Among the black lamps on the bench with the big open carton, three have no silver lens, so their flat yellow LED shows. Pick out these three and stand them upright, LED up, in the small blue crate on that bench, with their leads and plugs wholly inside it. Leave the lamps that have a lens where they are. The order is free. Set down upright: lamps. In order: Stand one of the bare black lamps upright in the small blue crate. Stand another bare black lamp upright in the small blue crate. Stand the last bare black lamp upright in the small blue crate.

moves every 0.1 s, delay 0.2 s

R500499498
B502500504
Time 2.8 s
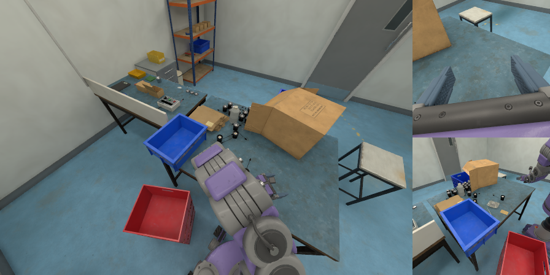C551 R591677313591537520524491403094e502602304

B509501515
B518503529
B526505543
R500499500 B533507555
B538508564
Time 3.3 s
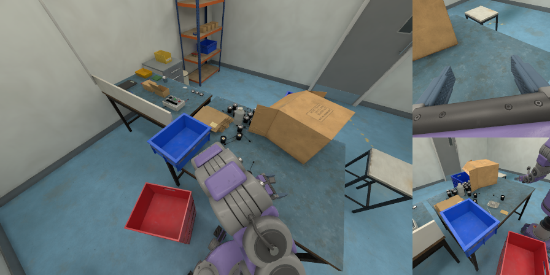C550 R590677313591537520524491403094e503602304

B542508570
B544509572
B543509572
B541508569
B537507562
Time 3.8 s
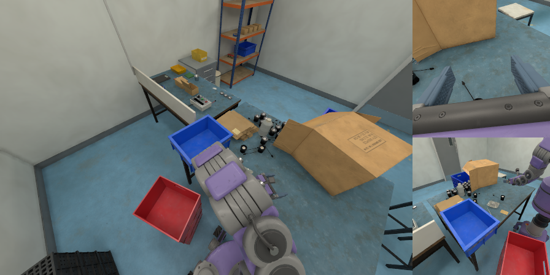C550 R590677313591537519524491403094e503602303

B532506552
B524505541
B516503527
B507501513
hold
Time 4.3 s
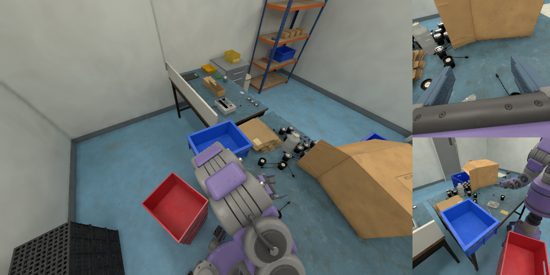C551 R590677313591537519524491403094e503602303

hold
hold
hold
hold
R509505507500498503500
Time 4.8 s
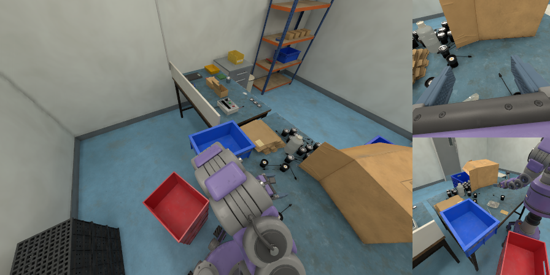C551 R591677313591537519524491403094e502602304

R520513517499496505500
R529519525499495507500
R532523530499493509500
R534526532498491510500
R535526531498490509500e554507513
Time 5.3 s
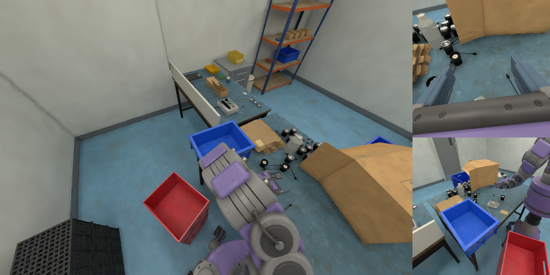C551 R600683321586545524530492405094e509605306

R534527531499488509500
R534527533499487508500
R533527533499486508500
R532527533499485508500
R531528532499484507500
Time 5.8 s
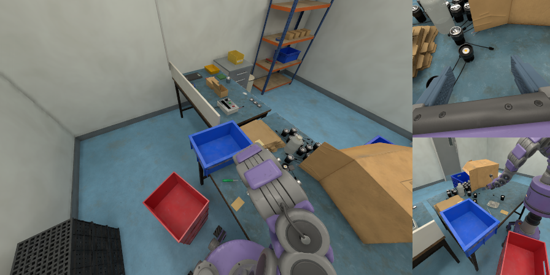C551 R619699339572559537549495413094e538611312

R530527529499484506500
R524520524500486504500
R517514517500489503500
R508507508500493502500
R503500503
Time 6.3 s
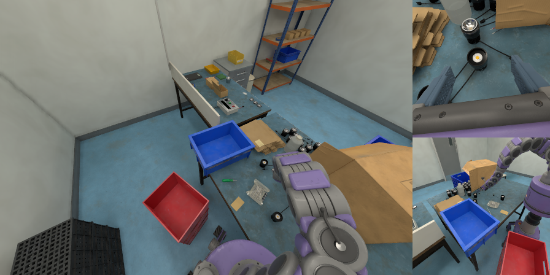C551 R633714354555566551569499428094e572616310

hold
hold
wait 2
R500498498
R500497498
R500497498
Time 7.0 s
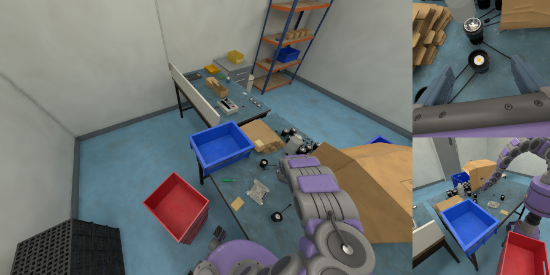C551 R635715356551567554572500431094e579618309

hold
hold
R503509506
R507520513e522522499
R510528519
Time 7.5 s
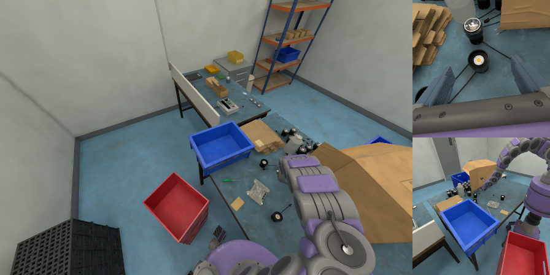C551 R635715357551567554572500431094e579618309

R510530521501500501493
R511528518
R512524515500500500492
R511519513
R509515509
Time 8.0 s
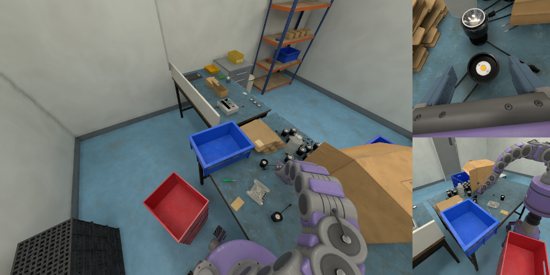C551 R640731366551568553572500430083e591632310

R506507504
R502499502
hold
R500499499501500500460
R500499499501500500460
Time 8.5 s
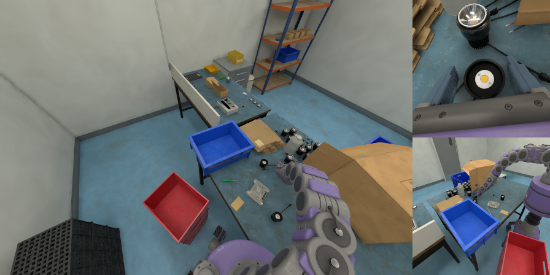C551 R643736370551567553572500431081e596640312

R500499499500500500460
R500498499500500500464
hold
hold
hold
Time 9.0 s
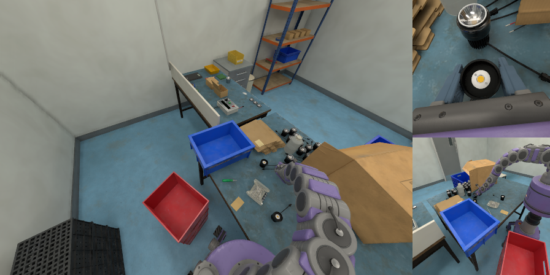C551 R644736370551567553572500431055e597640311

hold
R499485498
R498470498
R493457499501499499500
R486451500502499498500
R479449499502500497500
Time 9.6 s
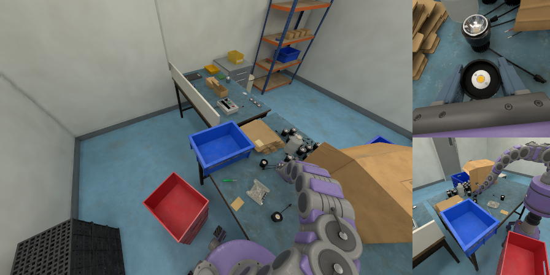C551 R643728370551567554572500431055e595634311

R474451500503500497500
R471453501503499496500
R470454501504499496500e449472504
R468454504504500497500e450473507
R465458507503500497500e452474507
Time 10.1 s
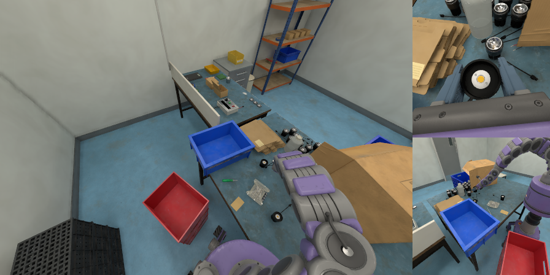C551 R630703370554561558574500432055e574615311

R462460512504500497500e455475508
R460464513504500497500e455479505
R459466518504500497500
R458469520503500497500
R458473522503499497500
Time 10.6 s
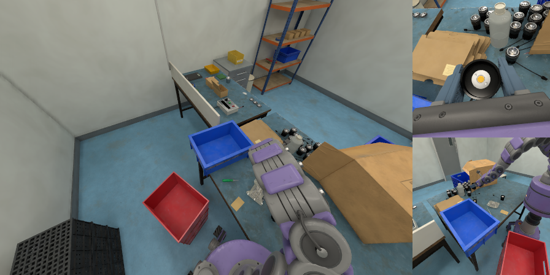C551 R613684376556554562574500433055e548602314

R457477523503499498500
R456481526503499499500
R456486528
R457492530500499500500
R459499530498499501500
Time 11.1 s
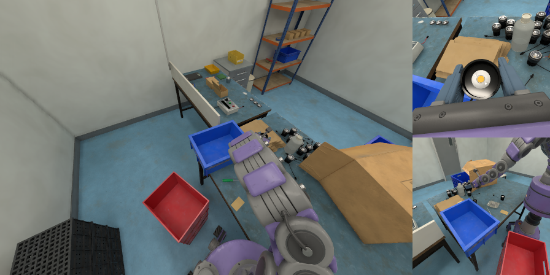C551 R588671391558548566575501434055e529595316

R460507531497499503500
R461511532496499504500
R463517532495499504500
R464521532495499505500
R466524531494498506500
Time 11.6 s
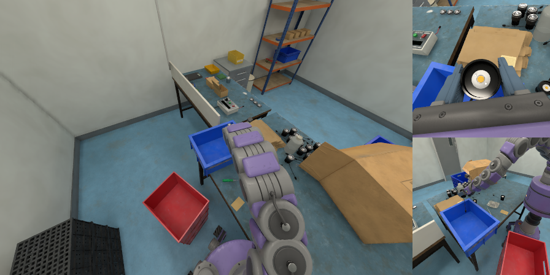C551 R566674408556555563575500434055e525594327

R470523529494498506500
R477519523496499504500
R483512517498499503500
R491505508499499502500
R497500500
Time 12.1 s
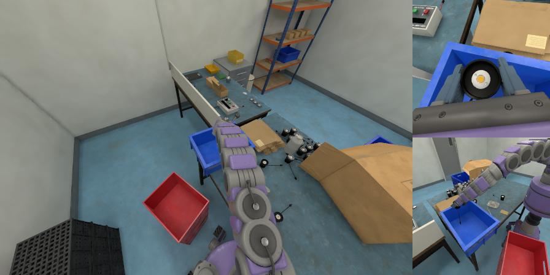C551 R552688423550566556575499434055e519608337

hold
hold
hold
R500498499
hold
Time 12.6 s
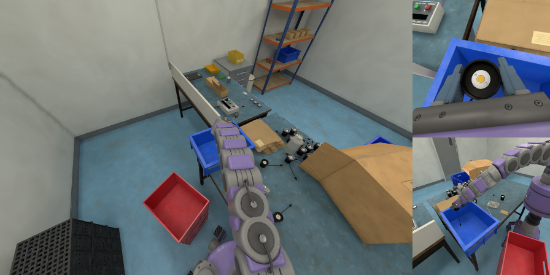C551 R550688425548567556576500435055e518611339

hold
hold
hold
hold
hold
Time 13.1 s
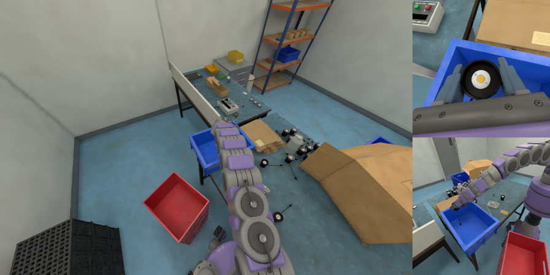C551 R550688425548567556576500435055e518611339

hold
hold
hold
hold
hold
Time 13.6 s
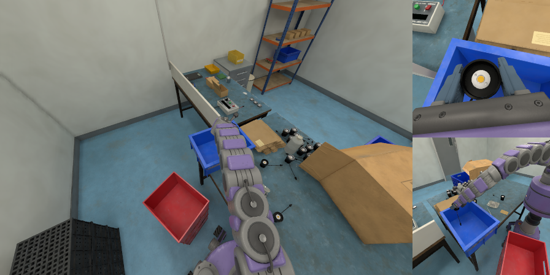C551 R550688425548567556576500435055e518611339

hold
hold
hold
R500509497
R500522497
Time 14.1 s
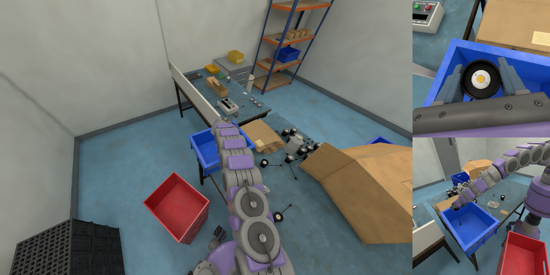C551 R550688425548567556576500435055e518611339

R501533498
R500538498
R500543496
R500546496
R500544496e496549500
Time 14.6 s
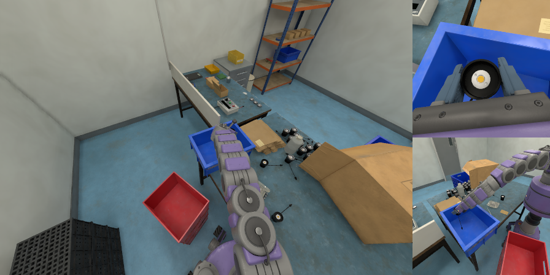C551 R550705425548567556576500435055e518623340

R500542496
R499536497
R500529498
R500520497
R500511497
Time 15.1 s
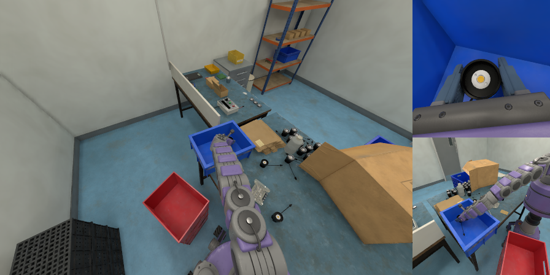C551 R550728424549567556576500435055e517647340

R500504497
hold
hold
R500500497500500500521
hold
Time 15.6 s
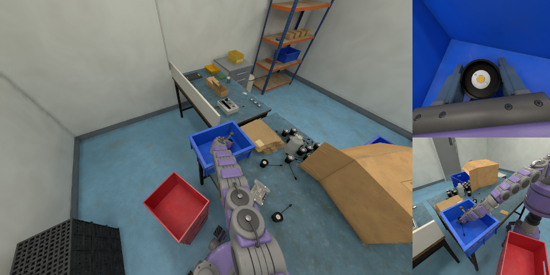C551 R550733424548567556576500435055e518654339

R501499498
hold
hold
hold
R499492497
R498484495
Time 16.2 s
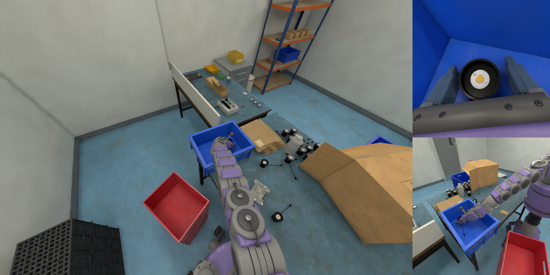C551 R550734424548567556576500435076e518655339

R496474493
R495468491
R494470492
R496475493
R498483495
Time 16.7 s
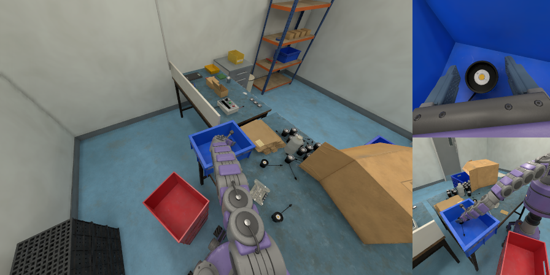C551 R548725422548567557576500435076e515643339

R499492496
hold
hold
hold
hold
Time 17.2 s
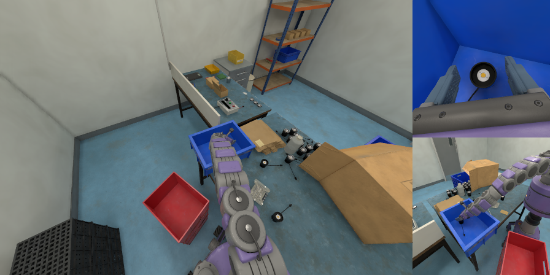C551 R547718420548567556576500435076e514635339

R501497498
hold
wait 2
R500483498
R500468498500499500500
R501454498501498500500
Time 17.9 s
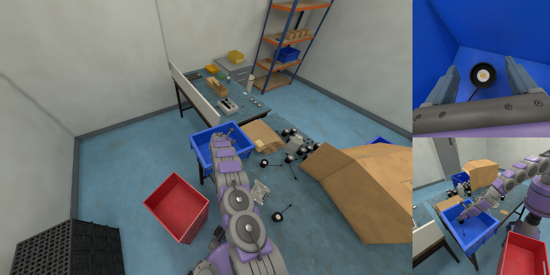C551 R547718420548567556576500435076e514634339

R502447497501498499500
R503444495500497499500
R505443493500495500500
R510448485500491500500
R515452479500488499500
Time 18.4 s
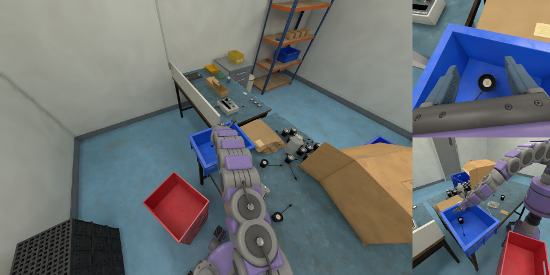C551 R547692420546566559579500439076e517612337

R517463475500486499500
R517473473500484500500e541467476
R517484471499484501500
R513492469498484501500
R515492471499485500500
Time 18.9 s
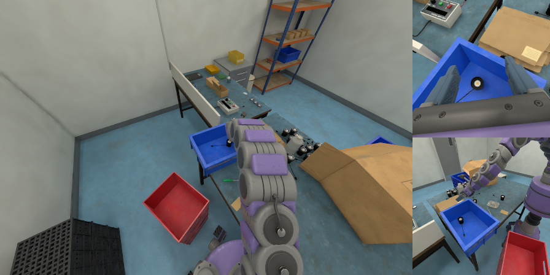C551 R554672410531565569591500459076e530587326

R516497471499485500500
R517499470499484500504
R517500471499485500500e555508468
R515499475500487500500
R512500477500488500500
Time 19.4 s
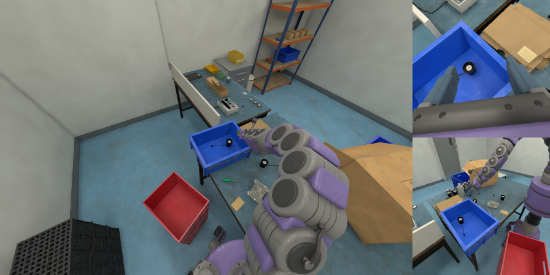C551 R561670394510566574599499488080e559581310

R513502476499488500500
R516501471499485500500
R519501464499482500504
R522503458499481500500
R524506454499482500503
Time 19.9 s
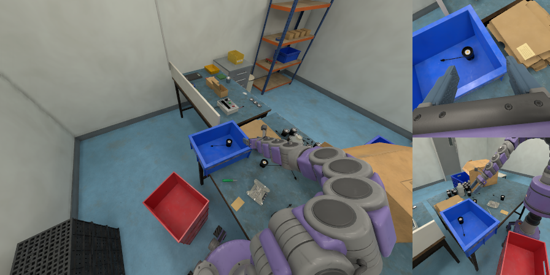C551 R568671381491567574599499513080e582588292

R524509452499483500500
R523512450498484500500
R522515449498487500500
R520518449498490500504
R519521449498492500500
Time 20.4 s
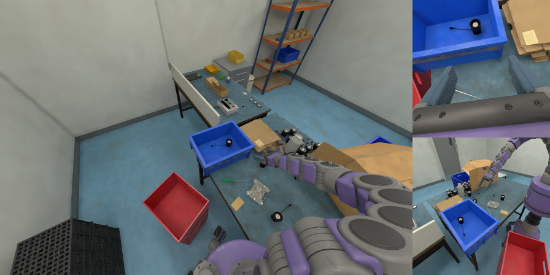C551 R579676356469568567590499543087e602590273

R519523450497495499503
R518525451497498499500
R516527451497499499500
R515527451
R516527451497500499500
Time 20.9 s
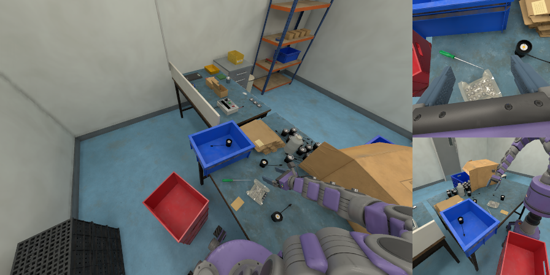C550 R588688330463569562586499552094e614596256

R516528450496500499500
R515527451
R515527451497500499500
R514527451
R513527452497500499500
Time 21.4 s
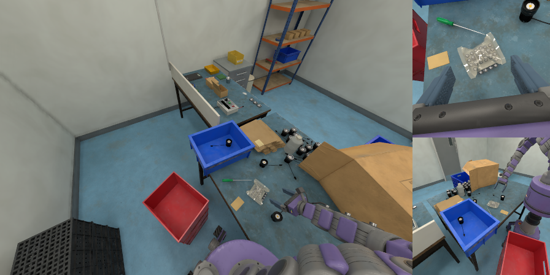C550 R595702305464571560586499552094e622605237

R513524457
R510519465497499500500
R506514475
R503507488498500499500e508499505
R501501496
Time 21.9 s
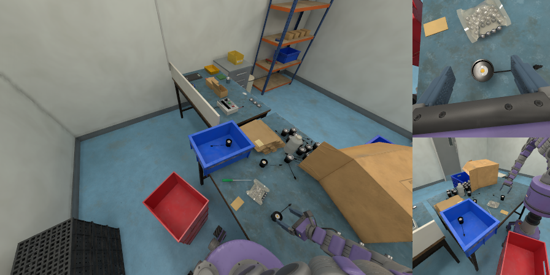C550 R601715284464573558585500552094e627614222

hold
hold
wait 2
R498500501
hold
hold
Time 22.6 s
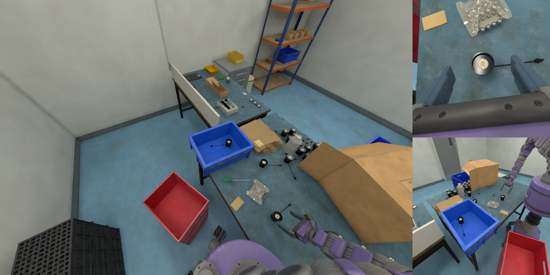C550 R602717282465574557585500552094e629614223

hold
R494506507
R490515514
R491525513
R494532508500500500494
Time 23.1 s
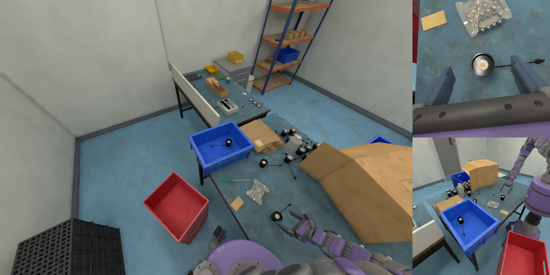C550 R601718284465574557585500552094e628616224

R495531507
R493526508500501500493
R493520508
R494514507
R495507505e500507510
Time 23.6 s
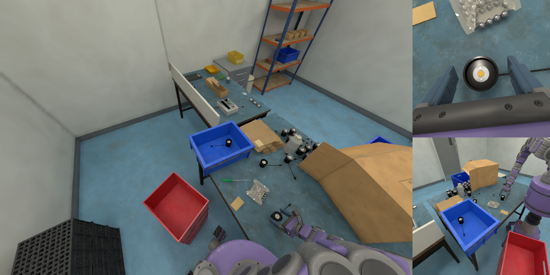C550 R598734289465574557585501552081e627631231

hold
hold
R499498500500500500460
R499499500500500500460
R498499500500500500460
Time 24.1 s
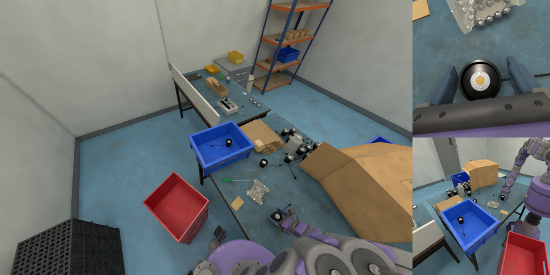C550 R596737291465574557586500552081e626634235

R498498499500500500466
hold
R499499500
hold
hold
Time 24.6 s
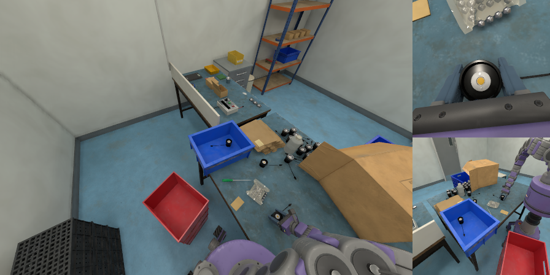C550 R596737290465574557586501552055e626634235

R499484501
R498468501
R495455503
R493449507
R486449514
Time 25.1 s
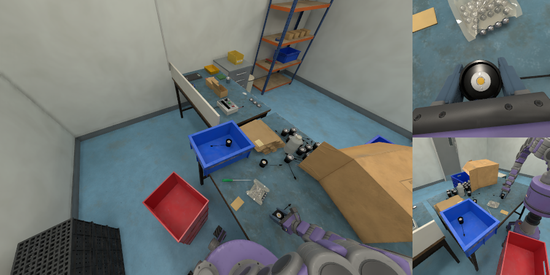C550 R596729291465574557586500551055e627629233

R480453520
R475460528500500499500
R470466534
R466471538500500500500
R467475538
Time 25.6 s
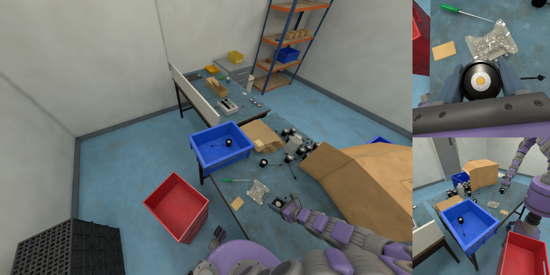C550 R588706301466575557586500551055e622607237

R466476539
R465478539500500500500
R464479540
R464478540
R465479539
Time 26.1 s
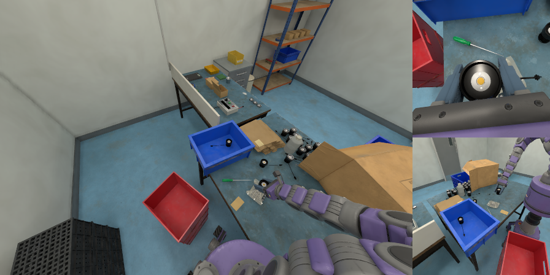C550 R569692324466576556586501552055e610598254

R465479539500501499500
R465478539
R466478539
R467479539
R466480540
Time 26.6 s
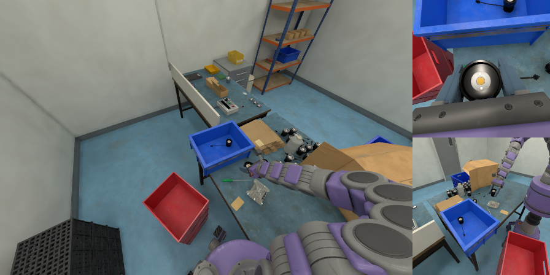C551 R551681345467577555586501551055e594588275

R466481541
R466484540
R466487541501501500500
R466492541
R465497542
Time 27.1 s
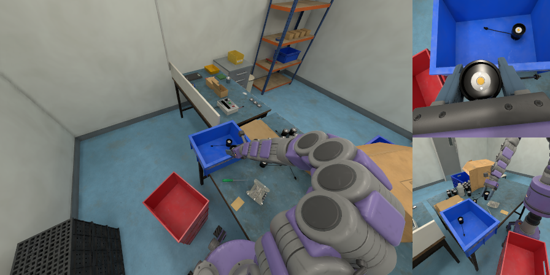C551 R532673368467577555586501551055e570576297

R465502543
R465507542
R466512541502501501500
R467516540503501501500
R468519539503500501500
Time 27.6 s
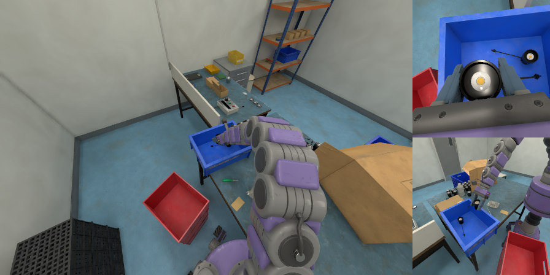C551 R514675391467577555586500551055e540577317

R468521537502500501500
R469519536503500501500
R475515528
R482511519502500502500
R491504509
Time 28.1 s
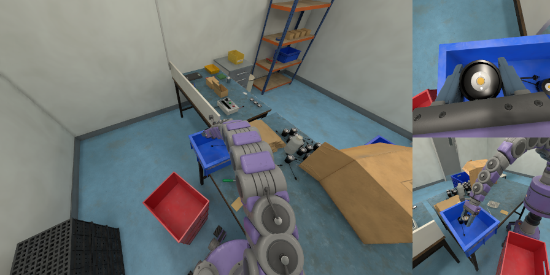C551 R497687411467576557586500550055e524594330

hold
R501498498
hold
hold
hold
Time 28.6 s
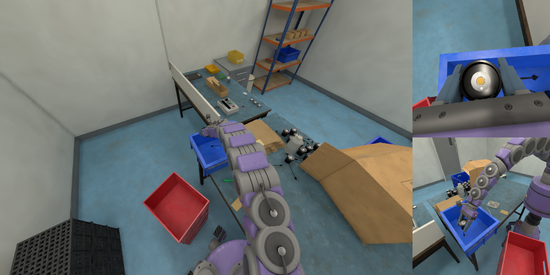C551 R493689415466574558587500550055e522601333

hold
R501498496
R502498495
hold
hold
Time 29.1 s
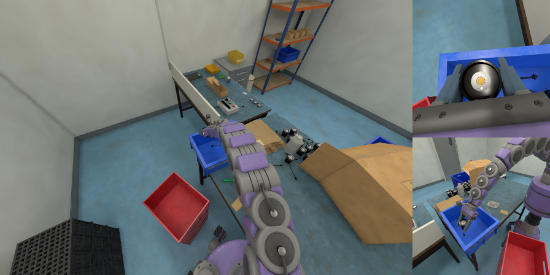C551 R494689415466574558586500550055e522601333

hold
hold
hold
hold
hold
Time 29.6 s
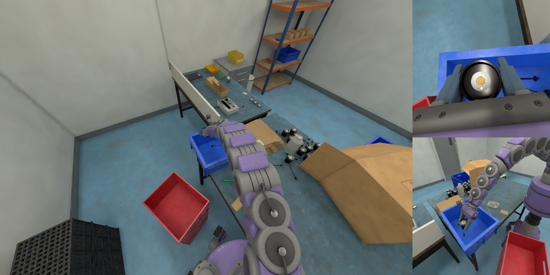C551 R494689415466574558586500550055e522601333

hold
hold
hold
hold
R500510497
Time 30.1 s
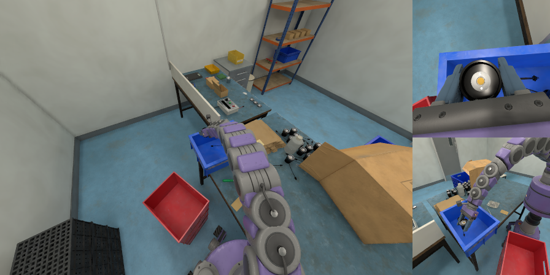C551 R494689415466574558586500550055e522601333

R500523497
R501534498
R501539499
R501544497
R501546497500500499500
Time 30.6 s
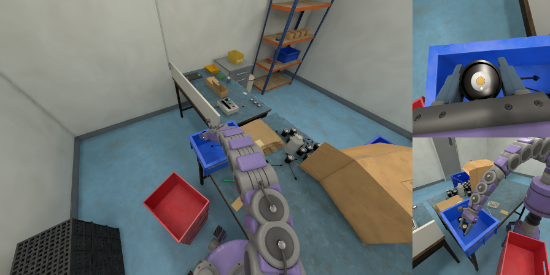C551 R494701415466574558586500550055e523608335

R501545498
R500543498
R501538497
R501529499
R501521497
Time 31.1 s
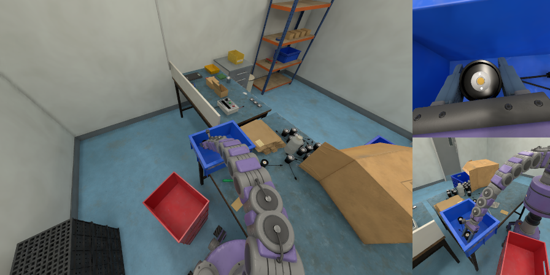C551 R493726414466575557586500551055e525632337

R502512497
R502504498
R501500498
hold
hold
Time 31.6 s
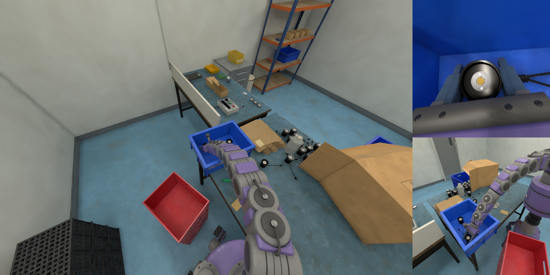C551 R494735414467575557586500551055e526643338

R501499498500500500521
hold
R500498498
hold
hold
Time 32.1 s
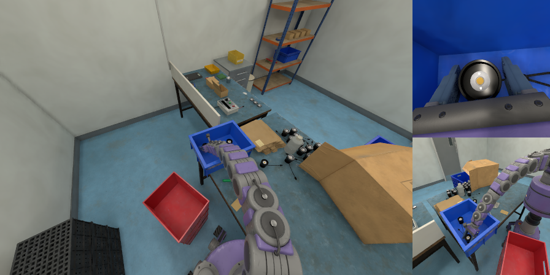C551 R494735414467575557586500550066e526643338

hold
R501493497
R502484495
R504474493
R504469490
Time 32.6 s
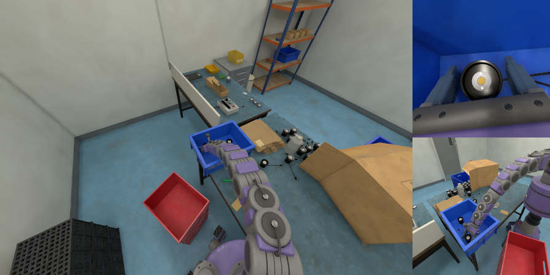C551 R494733414467575557586500550076e526642338

R505470490
R504475492
R502482495
hold
hold
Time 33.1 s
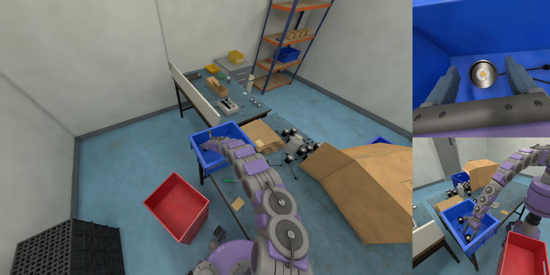C551 R496720411467574558586500550076e528629334

hold
hold
R504485496501501500500
R509470495502501501500
R517458493502501501500
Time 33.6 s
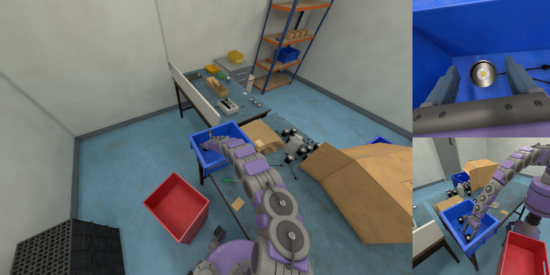C551 R496719411466575558586500550076e528627334

R522452491502502501500e506463484
R528453488502503501500e507464480
R533457486502504501500e505466479
R540465483501506501500e502470482
R545472482500507500500e500472486
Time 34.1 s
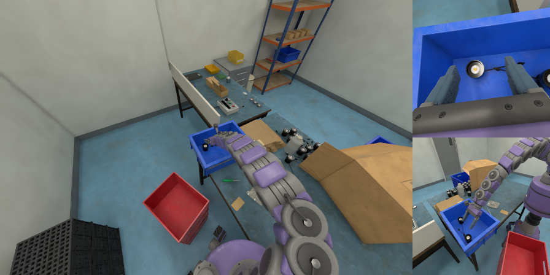C551 R507697406468572562589499546076e532611324

R548478481500507500500e502475492
R551485480499508500504e508477498
R551493479498508500500e514483498
R549498478498508500504e517491497
R550499479498508499500
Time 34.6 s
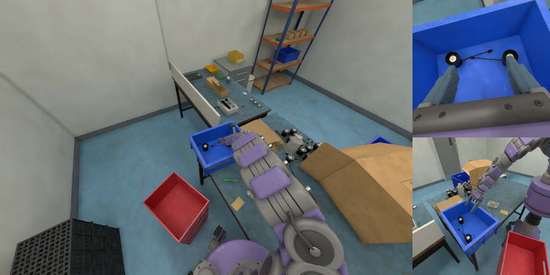C551 R532686397477572566594500533080e533597316

R552500478498509499503
R552501478498509500500
R551502478498508500504
R551506478498508500500
R551510478499510499503
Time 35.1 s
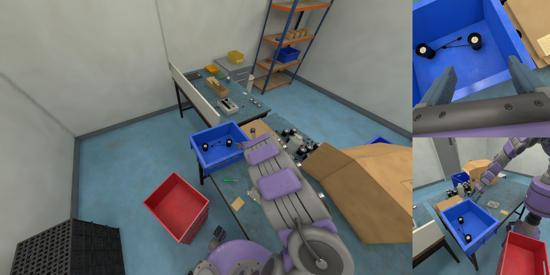C551 R560687385488574566598500518090e543593313

R549515480500510499500e528510498
R547520481500510500500
R544527482501511500500
R540530484502510500500e530527498
R535534486502510500500e531529499
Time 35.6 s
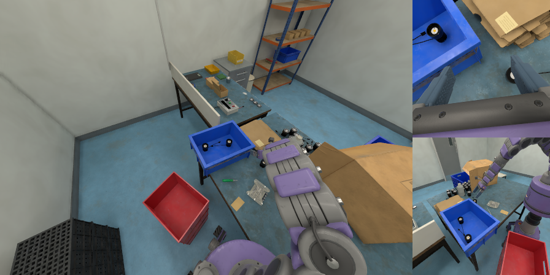C551 R587696375500575566600500500094e559598310

R531537487502510500500e528534498
R522530490503508499500e519529498
R514522493502505499500e516522499
R507511496501503499500e509511501
hold
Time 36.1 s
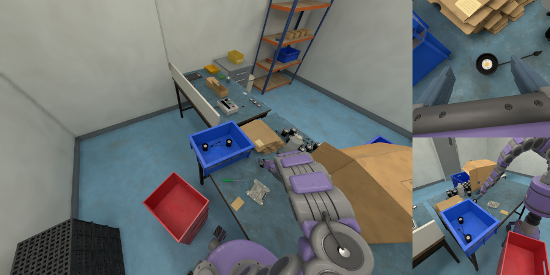C551 R602714369512572568599500483094e572613309

hold
hold
hold
hold
R500498500
R500498501
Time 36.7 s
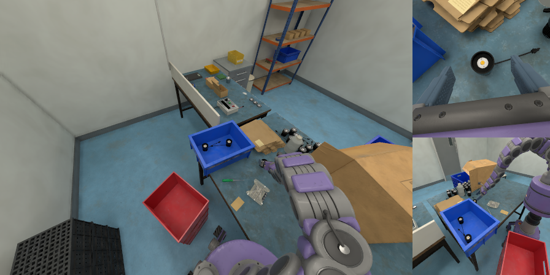C551 R603717368513572568598500482094e574616309

hold
hold
hold
R502504508
R504511517
R504522514500500501500
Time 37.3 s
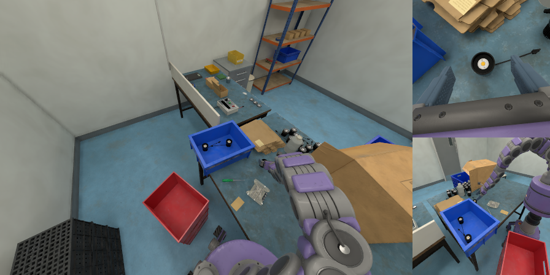C551 R603716369513572568598500482094e574616310

R502529508501499501494
R502530507
R502526508500500500492
R502519509
R501514508
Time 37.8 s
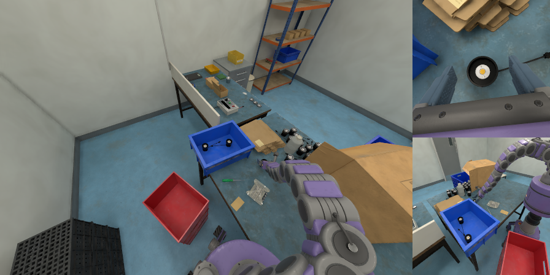C551 R605729376512572568598500482088e585629309

R501507504
hold
hold
R500498499501500500460
R500499500501500500460
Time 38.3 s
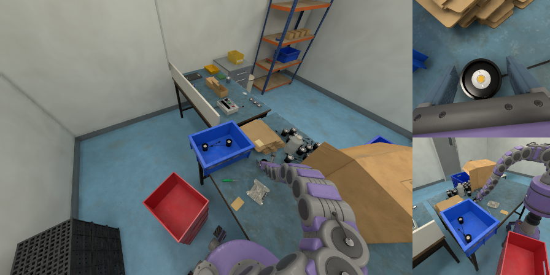C551 R605736379512572568598500482081e589637310

R500499499500500500460
R500498499
hold
hold
hold
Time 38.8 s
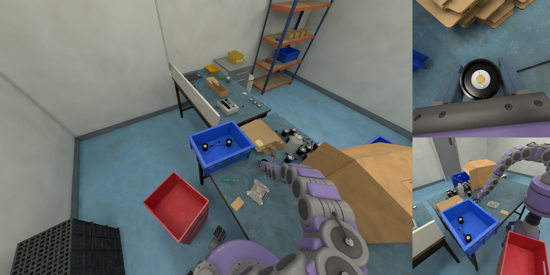C551 R605737379512572568598500482056e589637310

hold
R500484499
R500469499
R500456498
R500449498
R501446498
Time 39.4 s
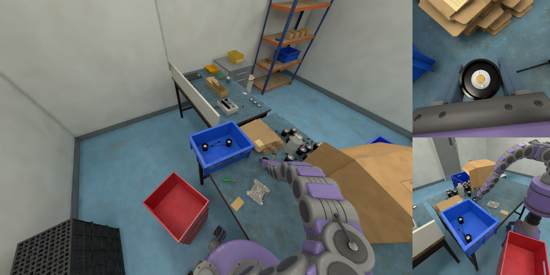C551 R605728380512572569598500482055e587631310

R500444499
R495444501500501500500
R489445504501501500500
R479451508501502500500
R469459512501502500500
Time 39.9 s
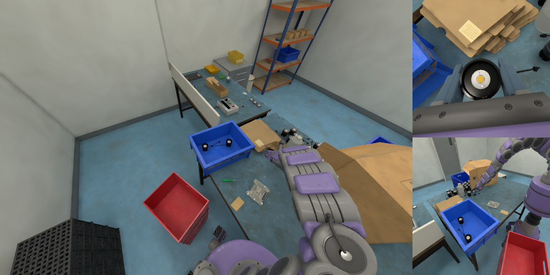C551 R604699380513571569598500482055e574606311

R462462516502503499500
R459467517502504499500
R458471519502504500500
R457477521502505500500
R457482523502506500500
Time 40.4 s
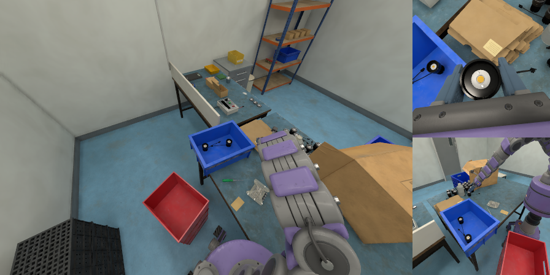C551 R586679388517569570597500477055e552590313

R456484524502507500500
R455487526502507499500
R456492527501508499500
R456496526501508500500
R455499524501508500500
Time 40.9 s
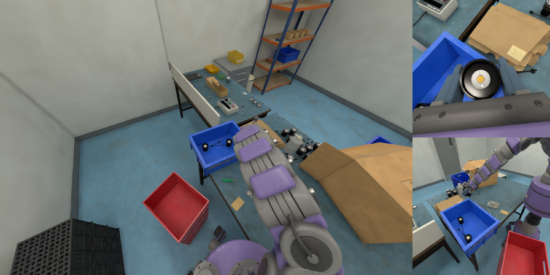C551 R563672402526568569594500465055e532587316

R453506520500509501500
R455514515499510501500e485530518
R462524506499510502500e488535517
R470531497498510502500
R479528492498507502500
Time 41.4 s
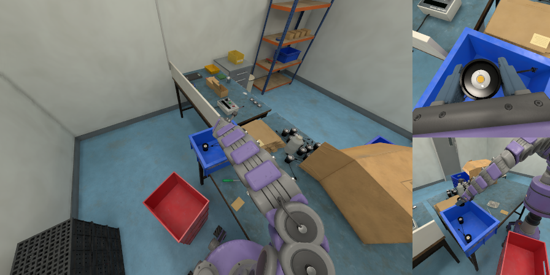C551 R539676414537569562586500449055e521597323

R487522491498504501500
R495511493
R499503496
R501498498500500501500
hold
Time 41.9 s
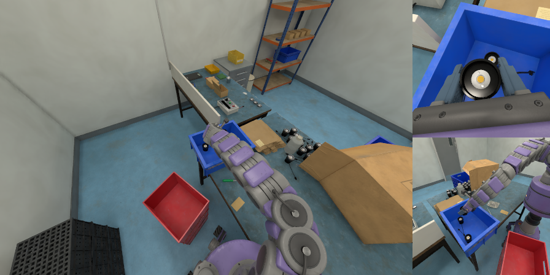C551 R531689411542572556580500441055e517610326

hold
hold
hold
hold
hold
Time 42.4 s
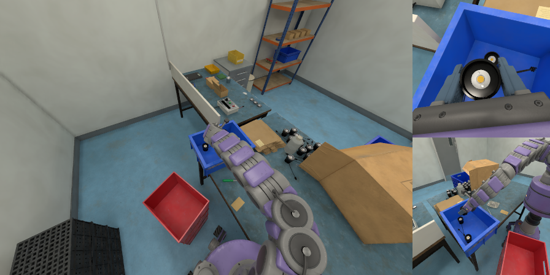C551 R531689411541572556580500441055e518610326

hold
hold
hold
hold
R500509498
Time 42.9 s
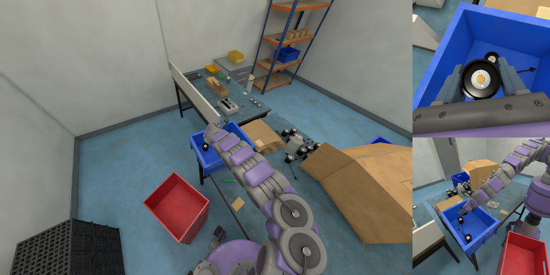C551 R531689411541572556580500441055e518610326

R500522498
R500533499
R499539499
R498543499
R499543499
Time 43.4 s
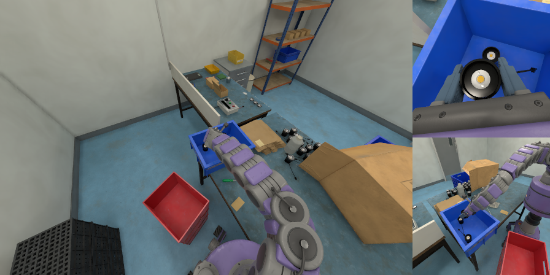C551 R531701411541572556580500440055e519618328

R500543499
R500542498e497538507
R500537498
R499528498e489520509
R500520498
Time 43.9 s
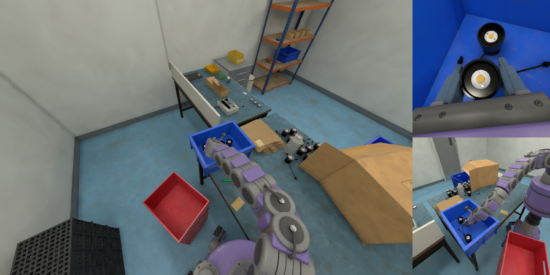C551 R531725411541572556580500440055e520639331

R499511497
R501504498500500500500
hold
R500498498e494499504
hold
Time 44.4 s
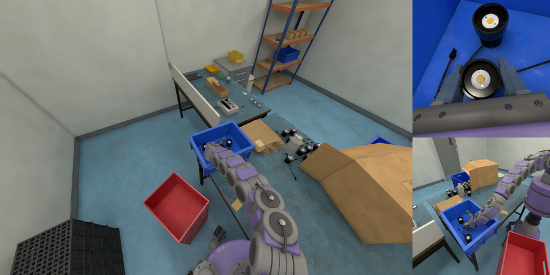C551 R531734411542572556580500441055e518647333

hold
hold
R500498500500500500521
hold
R500498499
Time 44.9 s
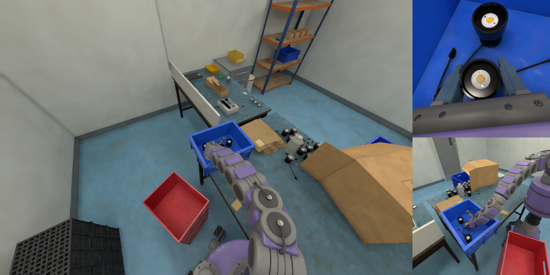C551 R531733411542572556580500441056e517645334

hold
R500496498
R498486496
R496473494
R495460491
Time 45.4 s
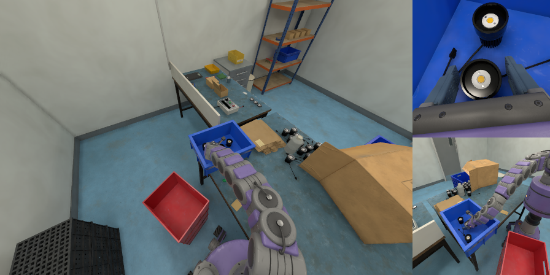C551 R531733411542572556580499441076e517645334

R495454490
R497448493
R499447495500501500511
R500447496
R500448492499500500513
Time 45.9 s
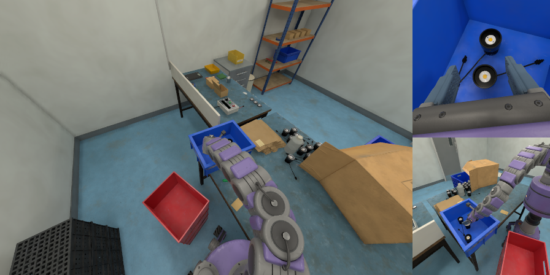C551 R529713408541572556581500441076e511623331

R501450483
R502456472499501500500
R501465463
R502474456498501501500
R503482452
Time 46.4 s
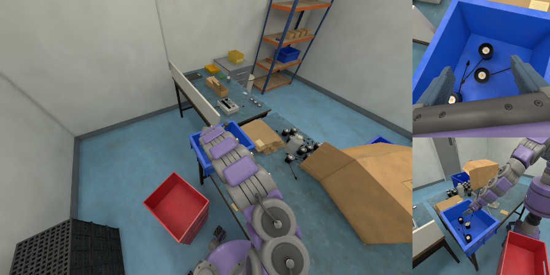C551 R529685399541572556581501441094e505597323

R503486453
R502491461498500500500
R502493472
R501497485
R501498494499501500500
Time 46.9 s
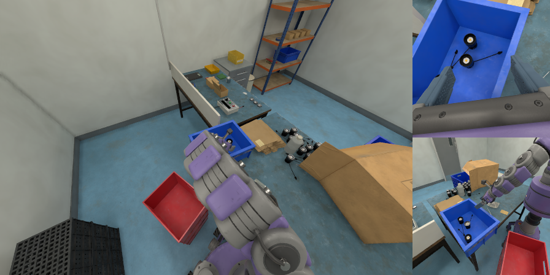C551 R530677378540574555581500441094e495584306

hold
hold
hold
hold
R500499498
R500499497
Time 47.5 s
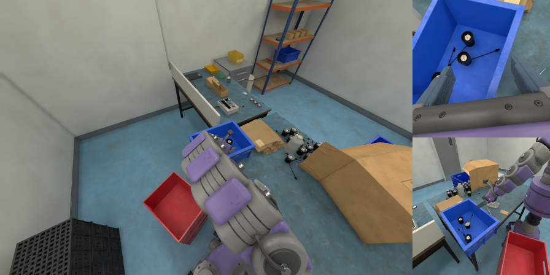C551 R530677375540574554580500440094e494583304

hold
hold
hold
hold
hold
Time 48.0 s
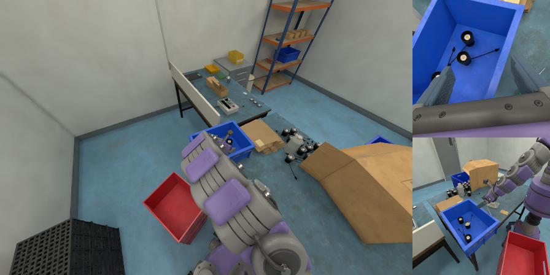C551 R530677375540574554580500440094e494583304

hold
hold
hold
hold
hold
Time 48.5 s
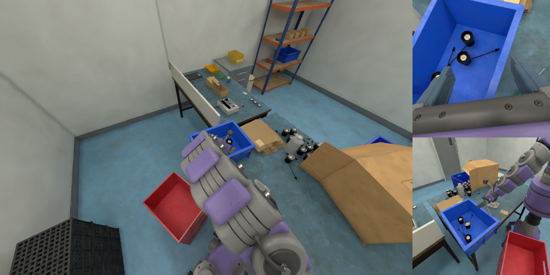C551 R530677375540574554580500440094e494583304

done
